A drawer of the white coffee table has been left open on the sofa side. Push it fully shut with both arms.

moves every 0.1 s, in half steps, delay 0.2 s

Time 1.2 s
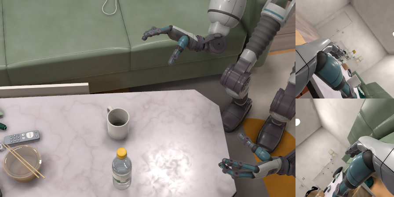C554 R522852562429497429433471568119t521486652i530630654m506630655e612799663 L584856452416489553551519584119t521513652i530370654m506370654e734831498

hold
Lt509496502i500496498m500499500
Lt546468501i502482492m500489498
Lt571431484i504471484m500472494
Lt562400459i506465476m500458485
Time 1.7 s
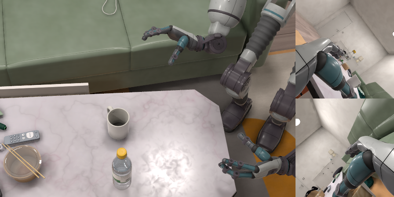C554 R522852562429497429433471568119t521486652i530630654m506630655e612799663 L584856452416489553551519584119t523513652i530370653m506370655e734831498

Lt514393442i506471475m501456475
Lt480422453i504479480m501470478
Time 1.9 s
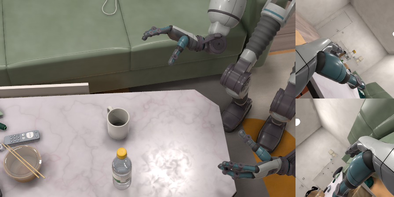C554 R522852562429497429433471568119t521486652i530630654m506630655e612799663 L584856452416489553551519584116t551497655i531359649m506363654e734831498

Lt472458474
Lt484486492m500495495
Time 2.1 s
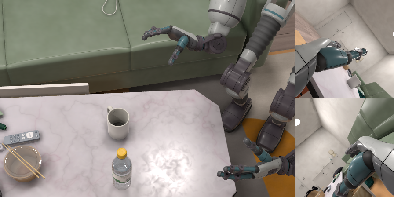C554 R522852562429497429433471568119t521486652i530630654m506630655e612799663 L584856452416489553551519584062t601414617i535335633m506326640e734831498

Lt493496499m500498498
Rt509505502i500504498m500501500 Lt500499499
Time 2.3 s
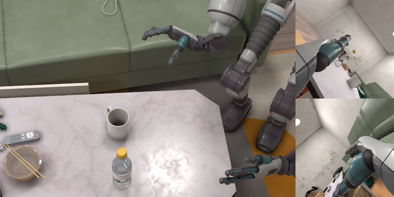C554 R522852562429497429433471568119t521486652i530630654m506630655e612799663 L584856452416489553551519584035t579376593i537328626m506313628e734831498

Rt546532501i502518492m500511498 Lt501500500
Rt571569484i504529484m500528494
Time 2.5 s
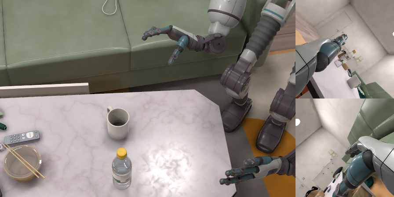C554 R522852562429497429433471568119t521486652i530630654m506630655e612799663 L584856452416489553551519584033t574372592i537327625m506311626e734831498

Rt563599459i506535476m500542485
Rt515607442i506529475m501544475
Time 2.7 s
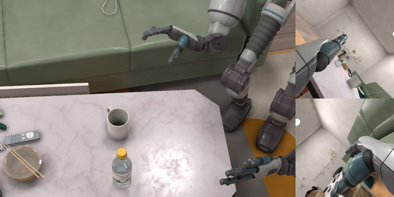C554 R522852562429497429433471568119t536494654i530635651m506633654e612799663 L584856452416489553551519584033t575372591i537327625m506311626e734831498

Rt480578454i504521480m501530479
Rm501515487
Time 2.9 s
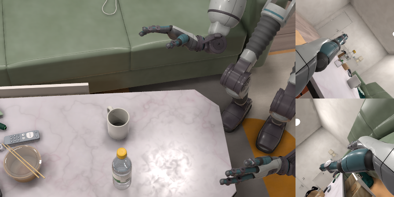C554 R522852562429497429433471568087t594549639i534655640m506659649e612799663 L584856452416489553551519584034t576373591i537327625m506311626e734831498

Rm500505495 Lt498499500
Rt493504498
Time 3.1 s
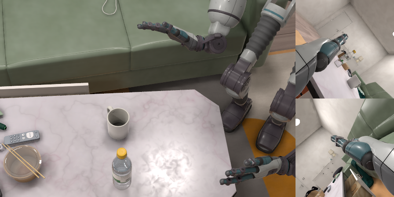C554 R522852562429497429433471568043t591614598i537670628m506684631e612799663 L584856452416489553551519584034t576373591i537327625m506311626e734831498

R498502498500500498500t499501499 L497500505
R491504497497498496500t500501499 L490498514502502498500t500500501
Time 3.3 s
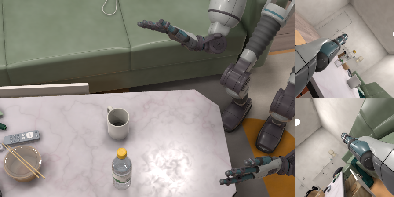C554 R522852562429497429433471568034t576626593i537673625m507689627e612799663 L584856452416489553551519584034t576373591i537327625m506311626e734831498

R481508495495494493500t499500500 L477498530502504498500
R466514494494492489500 L463496547503506495500
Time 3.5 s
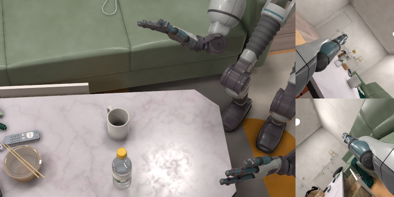C554 R522852561429497429433472568033t573628592i537673625m506689626e612799663 L584856452416489553551519584033t575372591i537327625m506311626e734831498

R456518491491490485500t499500500 L451492567503508493500
R447520489489488484500t497501500 L442490579505510491500t498499500
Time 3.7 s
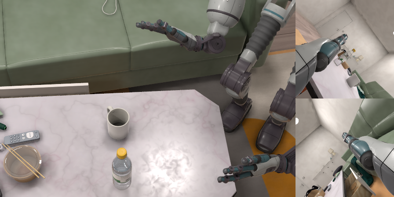C554 R520853561431497428431475568033t575627591i537673625m506689626e610799663 L582856455417489554552518584034t575373592i537327625m506311626e733831497

R445520487489486482500t497502500 L440490585505510491500t497499500e482510499
R443520489488488480500t499501500 L438490588503510491500e478512500
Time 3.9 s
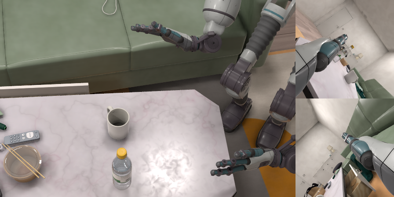C554 R516855560433498426427480566034t575627592i537673625m506689626e606799664 L577855462418490556555516582034t575373592i537327625m506311626e732832497

R444520491488488480500 L438490588503508491500t499500500e475512494
R441520490488488480500t499500500 L440490585503508491500e473512486
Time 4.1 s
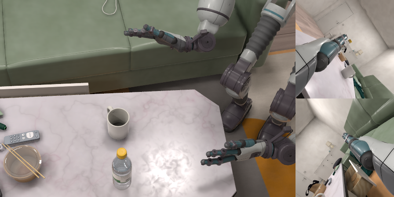C554 R511856559436498423424486563033t574627592i537673625m506689626e600800665 L572854469420491559558513581034t574373592i537327625m506311626e731833496

R441518490488488478500t501500500 L440492585503510491500e469514485
R441518490488490478500t499500500 L438492588503510491500e462514482
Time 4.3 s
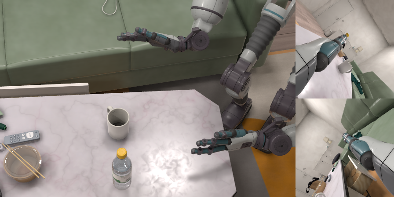C554 R506859557440499420420495560033t573628592i537673625m506689626e594799666 L566853478421492561561510579033t572372592i537327625m506311626e728834496

R441518490488490478500 L438492588503508491500
R439516490488490478500 L440492585501508492500t500499500
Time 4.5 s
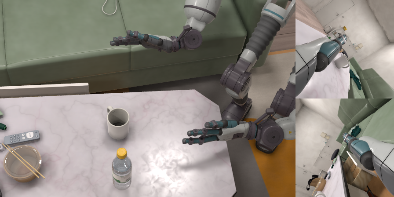C554 R498861556445499417417506555033t573628592i537673625m506689626e587799667 L558852490424494564564507577033t573372592i537327625m506311626e724836495

R438516492488490478500 L440494585500508490500
R440516492488492478500 L438496586500508490500
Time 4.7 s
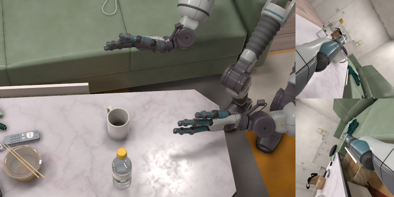C554 R492863554448499415416515552033t573628592i537673625m506689626e581798668 L551852499425495567566504575033t573372592i537327625m506311626e720838494

R438516492488492476500e436484503 L438498586498508490500t499500500
R438516492490492475500 L436498586498508490500t498499500
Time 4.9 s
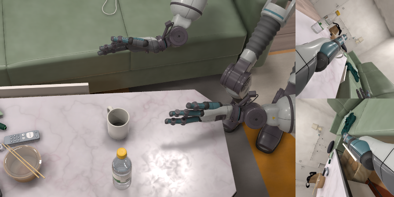C554 R487864554450499413415522548033t572628592i537673625m506689626e575797668 L547851506427497568568502573033t574373592i537327625m506311626e714839492

R436516493490492475500 L435502584498508490500
R436514493488492476500 L435504584496508489500
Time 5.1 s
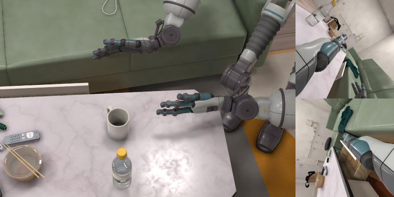C554 R479866553454498411416534543033t572628592i537673625m506689626e569796668 L538851518429499571571499571033t574372592i537327625m506311626e708841490

R434514493489492473500 L433508583494506489500
R434516493489494473500 L428512579494504487500e407510490
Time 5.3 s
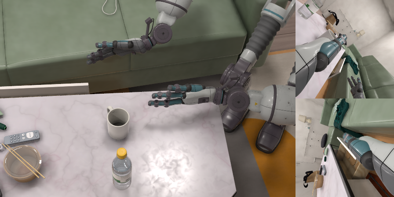C554 R472868552456498410418543539033t572628592i537673625m506689626e562794668 L532851527431502573573497569033t573372592i537327625m506311626e700843488

R432514493489494473500 L426516578494504487500e401506491
R434514495491494473500 L425518572492504487500e399504493
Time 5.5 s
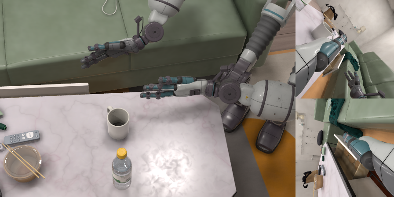C554 R466870551459498409422552534033t572628592i537673625m506689626e556793667 L525852535433505574574495567033t573372592i537327625m506311626e691845488

R434514495493494473500 L425524572489504486500e398502499
R434514495493496473500 L427530569489502484500e395498504
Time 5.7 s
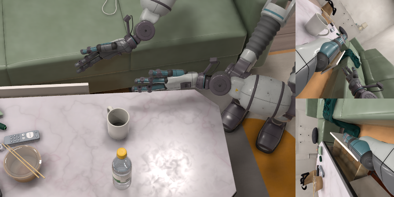C554 R459871550461497408426561529033t572628592i537673625m506689626e550792666 L517854544434510575575493566033t573372592i537327625m506311626e681846488

R432514493493496473500 L426536565487502484500e396492508
R434516495495496472500 L425542562485502482500e395488512
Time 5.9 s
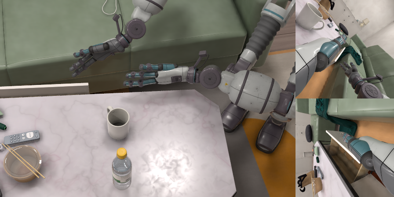C554 R452873549463498407432569525033t572628592i537673625m506689626e545790665 L509856552436515575575492565033t573372592i537327625m506311626e671846488

R434514495495496472500 L427548557485502482500e395484516
R437514497495496472500 L428554555482502481500
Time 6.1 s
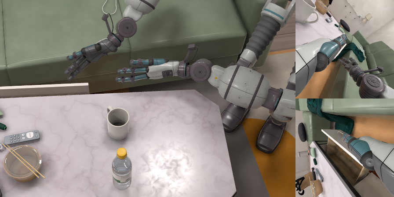C554 R445874548464498407439576522033t572628592i537673625m506689626e540790663 L501860559438521575575490565033t573372592i537327625m506311626e660845490

R438512496495498472500 L430560551481504481500
R438510496497498472500 L431564548479504481500e397472528
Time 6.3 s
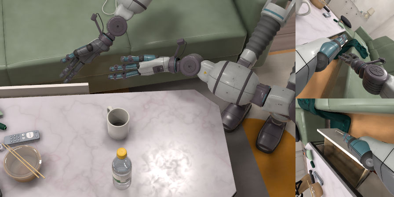C554 R438876548465499406447582519033t572628592i537673625m506689626e537791660 L494866565440529575575488565033t573372592i537327625m506311626e649844492

R440510496497496472500 L434570544477504482500e400468533
R442512496498496474500 L438574543475504482500e401464539
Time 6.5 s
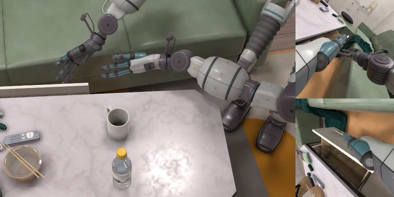C554 R431877547466500406455588516033t572628592i537673625m506689626e534793657 L486872571443537573575488565033t573372592i537327625m506311626e638842495

R449508497496498476500 L446568538477504482500
R455504498496498478500 L454556528479504485500
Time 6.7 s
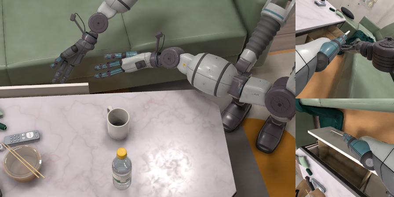C554 R425878547467502405464592514033t572628592i537673625m506689626e528792655 L479880575447546571576488564033t573372592i537327625m506311626e628839498

R467502499499498484500 L469538518484502489500e457478546
R480500499500498490500 L482524511488502492500e479488542
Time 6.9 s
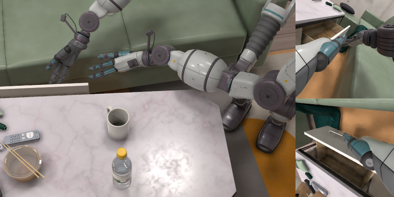C554 R421879546468503405470595513033t572628592i537673625m506689626e525793651 L475886579450553569576489564033t573372592i537327625m506311626e618835503

R490500502 L491512506493500495500
R498500498500500498500 L496504501
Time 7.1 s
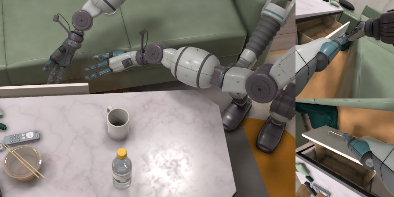C554 R416879546469504405478597511033t572628592i537673625m506689626e521793649 L470892581454560565576489564033t573372592i537327625m506311626e613832508

hold
R500500500
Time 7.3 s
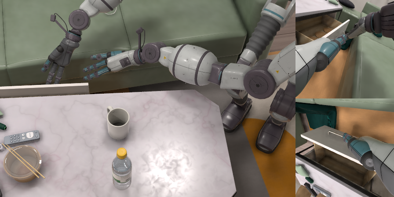C554 R415879546470504405480598510033t572628592i537673625m506689626e520792648 L469894582456563564576489564033t573372592i537327625m506311626e612831511

hold
R499500496 L497504494498500500500
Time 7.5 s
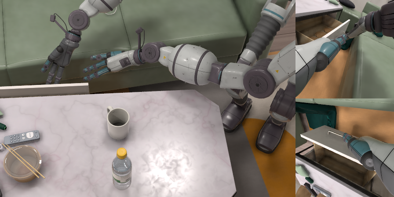C554 R415879546470504405481598510033t572628592i537673625m506689626e520792648 L469894582456563563576490564033t573372592i537327625m506311626e612831511

R500502490 L495508485496500499500
R499502482498498498500 L494510475491498497500
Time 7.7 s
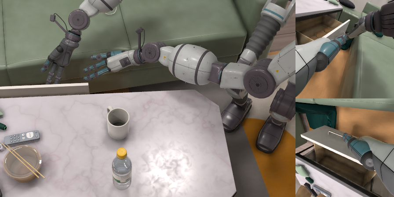C554 R414879546470504405481598510033t572628592i537673625m506689626e520792648 L469894582455563563576490564033t573372592i537327625m506311626e612831511

R498502476 L493512469489498498500
R499500472495498497500 L492514467489498498500
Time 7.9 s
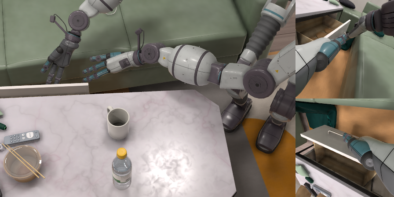C554 R414879545470504405481598510033t572628592i537673625m506689626e519792648 L468895580456565562576490564033t573372592i537327625m506311626e611831511

R499498472 L493512469491496497500
R502500473496498499500 L494512466493494497500e494496487
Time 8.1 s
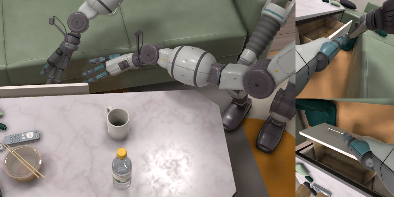C554 R414879542471503404481598509033t572628592i537673625m506690626e519794646 L468897577456568559576493565032t573372592i537327625m508312628e611831510

R501498471 L497510468493494497500m497497497e494496487
R503500473496500499500 L499512468493494495500e496498490
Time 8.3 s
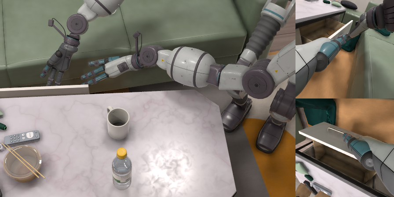C554 R414879539471502404482598508033t572628592i537673625m507690625e518794645 L467898574456570556575494566032t573372592i537327625m509313628e610830510

R501498471496498499500 L497512470493494495500m495496496
R503500471496498499500 L497512468493494497500m495496496
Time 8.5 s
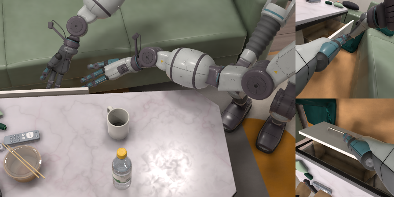C554 R415879536472501404482598506033t572628592i537673625m507690625e518795643 L467899571455572554574495567032t573372592i537327625m509312628e609830508

R501498471496498499500m499498502 L499512468493494497500
R501498471494500499500 L498512466493494495500m495496495
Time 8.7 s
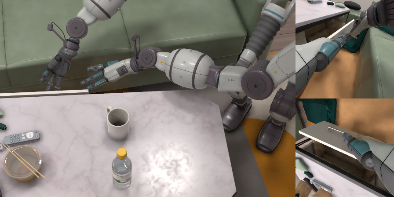C554 R415879534472500404483598505033t572628592i537673625m507691625e517796642 L466900568456574551573496569032t573372592i537327625m509312628e609830508

R502500473m499498502 L499512468493492495500m494496495
R503502471496500499500m499498502 L501514467493492497500m494497495
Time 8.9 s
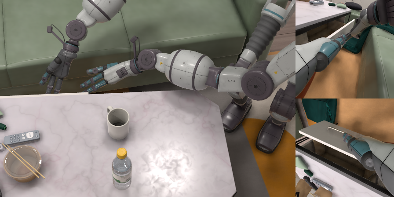C554 R415879531473499404483598504033t572628592i537673625m507690625e517797641 L466901565456575549572498569033t573372592i537327625m508311627e609829508

R503500471496498499500 L501514469493492497500m494497495
R503500471 L501514467493492495500
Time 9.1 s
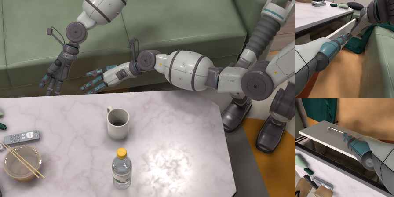C554 R415879529472498404483599502033t572628592i537673625m507690626e517799639 L466902562456577546571498570033t573372592i537327625m508310626e609829507

R501500471496500501500 L501512467493492495500e495496493
R502500473496500501500 L502514467493492495500m494498496
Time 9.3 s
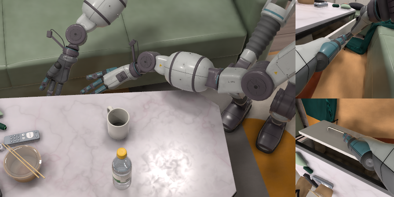C554 R416879525473496404484599501033t572628592i537673625m507689626e517800638 L466904559455579543569500572033t573372592i537327625m507310626e609829507

R503502473496500499500 L503514469493492497500
R503498473496500499500m499499501 L503514471495492497500m494498498
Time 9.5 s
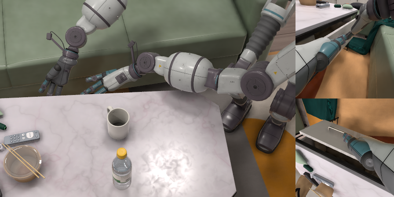C554 R416879522473495404483599500032t572628592i537673625m506689626e516801636 L466905556456581539568502573033t573372592i537327625m507310625e608829507

R503500473496498499500 L505512471495490497500m494498498
R503500473496498501500 L505512473495490495500
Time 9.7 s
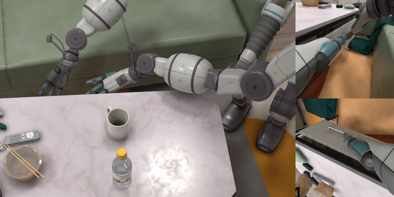C554 R416879519473494404484599498033t572628592i537673625m506689626e516803634 L466906553456582537567503574033t573372592i537327625m506311625e608829506

R502500473496500501500m499499502 L506512475495492497500m495497497
R502500477496500499500 L505508479495492497500m496498497
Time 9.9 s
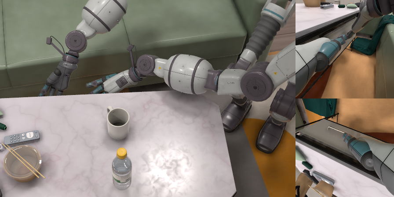C554 R416879517474493404484599497033t572628592i537673625m506689626e516804633 L466907551456583535566504575033t573372592i537327625m506311626e608829506

R503500481 L505508483495492497500m496497497
R502500486 L504506487m497498497
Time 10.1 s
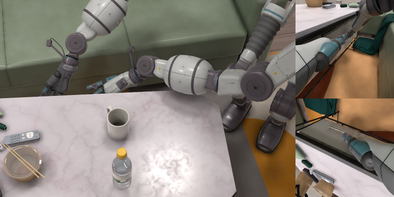C554 R416879514474492404484599496033t572628592i537673625m506690626e516805631 L467908548456584532565505576033t573372592i537327625m505310626e608829506

R502500487496500501500m499500500 L502506489498496498500
R502500487 L502504489498496498500m497497495
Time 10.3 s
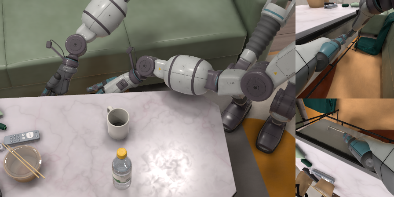C554 R417879513474492404484599496033t572628592i537673625m506689626e516806630 L467909546457585529563505577033t573372592i537327625m505310626e608829506

R502500489 L503504491498494498500m497498497
R500498490 L503504491m498498497
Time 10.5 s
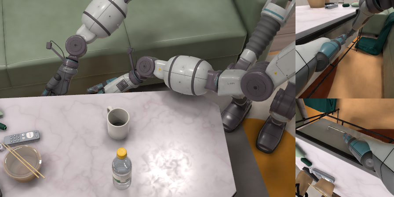C554 R417879512474491404484599495033t572628592i537673625m507690626e516806630 L467909545457586528563506577033t573372592i537327625m505310625e608829506

R500500490496500499500m499499500 L503504491m498498498
R500500490 L503504491500496500500m498499498
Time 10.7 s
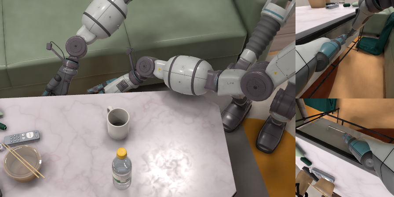C554 R417879511474491404484599495033t572628592i537673625m507690625e516807629 L467909545457586527562506578033t573372592i537327625m505310625e608829506

R502500489m498498503 L503504491498496498500m497498498
Rm498498503 L503504493500496498500
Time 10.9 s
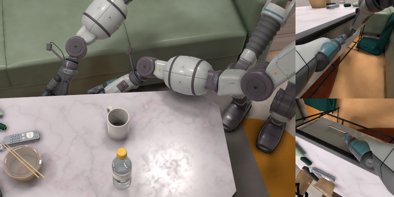C554 R417879510474490404484599495034t572628592i537673625m507691624e516807629 L468910544457586527562507578033t573372592i537327625m507311626e608829506

R501500492m497496505 Lm495498498
Lm494496496
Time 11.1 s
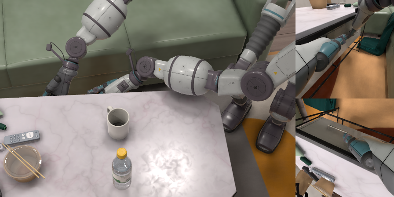C554 R417879509474491404484599495034t572628592i537673625m508693622e515807629 L468910543457587525562508578032t573372592i537327625m508312627e608829506

Lm493496496
Rm496495506
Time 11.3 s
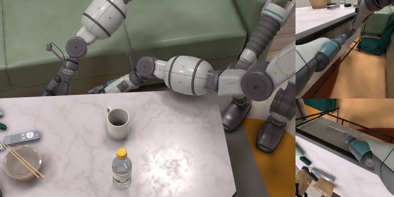C554 R417879509474491404484599496034t572628592i537673625m508692623e515806629 L468910543457587526562507578032t573372592i537327625m509312627e608829506

R501494496492500499500m496494506 L504500499m492496494
R504488501488498500500m496494507 L507498505502494500500m492500498e502502502
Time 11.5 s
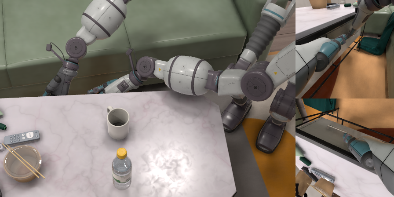C554 R417879509474492404484599496034t572628592i537673625m508692623e514806629 L468910544457587526562507578033t573372592i537327625m509311628e608829506

R507478515486498500500m495493507 L514488522m492496494e509506505
R510464535m495493508 L522476543504496501500m495495492e518510509
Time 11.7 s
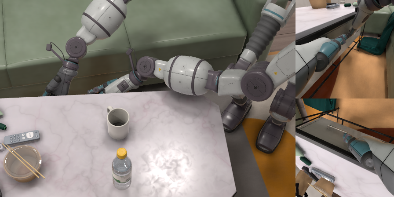C554 R417878510474491404484599495034t572628592i537673625m508692623e515806629 L468910544457587526562507578032t573372592i537327625m507312628e608829506

R515452554492500499500m496493508 L527460564504500501500m501498497e524514512
R516444568m500499502 L532452570502502502500m505500499e527516514
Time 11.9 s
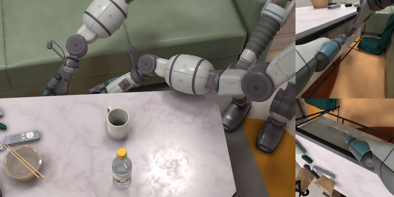C554 R418876512475488404484598492033t572628592i537673625m505689626e518808630 L470908547457586526560507579032t573372592i537327625m501312628e609829506

R519444576494500501500m503503497 L535444571500502502500m505500500e526518512
R519438576m503504495 L534438567500502502500m503500500e526516510
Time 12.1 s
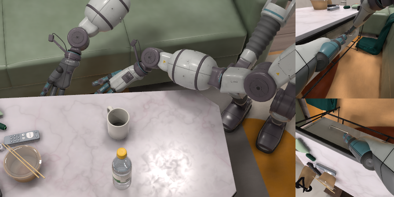C554 R419872516475487404484598490031t572628592i537673625m503685630e520805635 L472905552456586527560506580032t573372592i537327625m501312628e612831507

R521438576496498501500m502503496 L533432561501502504500m502496494e529516515
R519432574 L533430553m501495494e540520534
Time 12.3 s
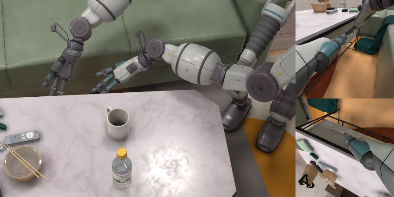C554 R422864525475485404484598489032t572628592i537673625m505687629e523801643 L477898561455585527561506579031t573372592i537327625m505315631e615833509

R521432574496498501500 L535426549498502502500e541518536
R520430572 L534422545499502504500e528514524
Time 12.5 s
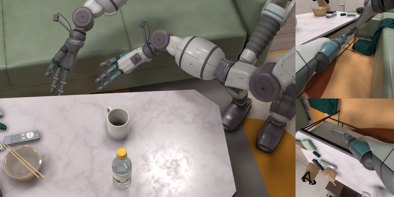C554 R424858533475485404484598489032t572628592i537673625m506689626e526796650 L480890567454585528561507579031t573372592i537327625m506315632e618835510

R519436564 L529430538499500504500m500500499e517508513
R517446550 L523444530e510506510
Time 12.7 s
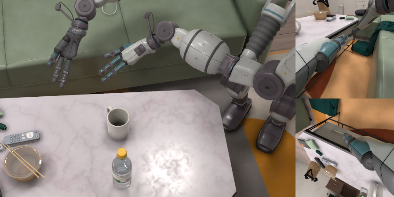C554 R427850540475484404484598488033t572628592i537673625m506689626e530791657 L484882572454584528562508578032t573372592i537327625m506313630e622837514

R512462536 L518460523e506502509
R506476523496500503500 L510474512m500494493
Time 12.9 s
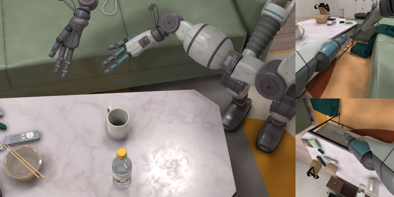C554 R429844546475484404484598488033t572628592i537673625m506689626e534786662 L487875575452584527561509579031t573372592i537327625m506315632e624838515

R502488512 L505488505
R501496504 Lm500494493
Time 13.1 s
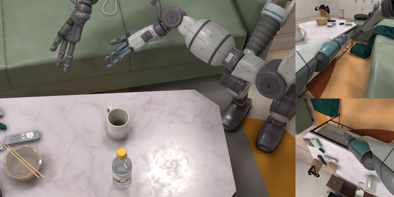C554 R430840550475484404484598487033t572628592i537673625m506689626e537783665 L489871577452584527561509579030t573372592i537327625m506317634e625838516

Lm500500499
Lm500500499
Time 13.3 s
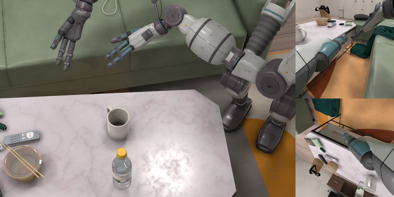C554 R430839550476483405483598487033t572628592i537673625m506689626e539783666 L489871578453584527561509578032t573372592i537327625m506313630e625838516

L500498500m500500499
Lm500495493
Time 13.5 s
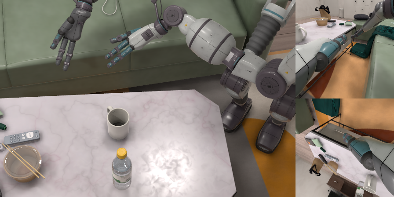C554 R430839550476482405483598486033t572628592i537673625m506689626e539783666 L489871578453584527561509578031t573372592i537327625m506315632e625838517

hold
hold
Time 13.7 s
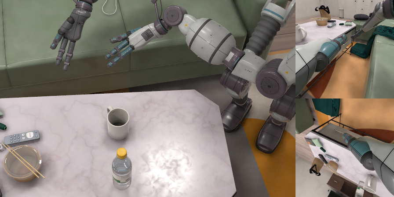C554 R430839550476482405483598486033t572628592i537673625m506689626e539784666 L489870578453584527561509578030t573372592i537327625m506317633e625838517

hold
hold
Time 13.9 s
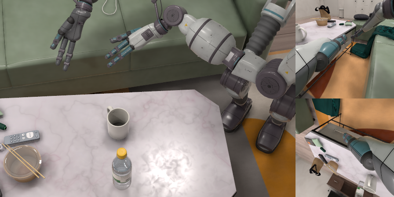C554 R430839550476482405483598486033t572628592i537673625m506689626e539784666 L489870578453584527561509578031t573372592i537327625m506315632e625838517

hold
hold
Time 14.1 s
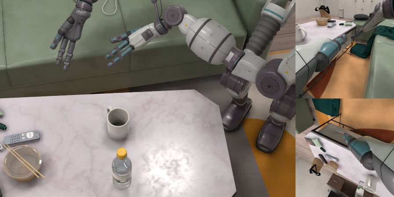C554 R430839550476482405483598486033t572628592i537673625m506689626e539784666 L489870578453584527561509578031t573372592i537327625m506315631e625838517

hold
hold
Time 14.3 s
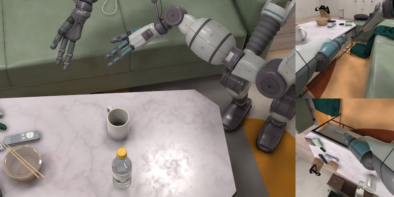C554 R430839550476482405483598486033t572628592i537673625m506689626e539784666 L489870578453584527561509578031t573372592i537327625m506315631e625838517

hold
hold
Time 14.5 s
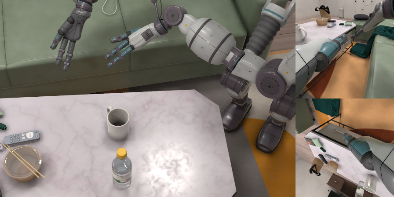C554 R430839550476482405483598486033t572628592i537673625m506689626e539784666 L489870578453584527561509578031t573372592i537327625m506315631e625838517

done
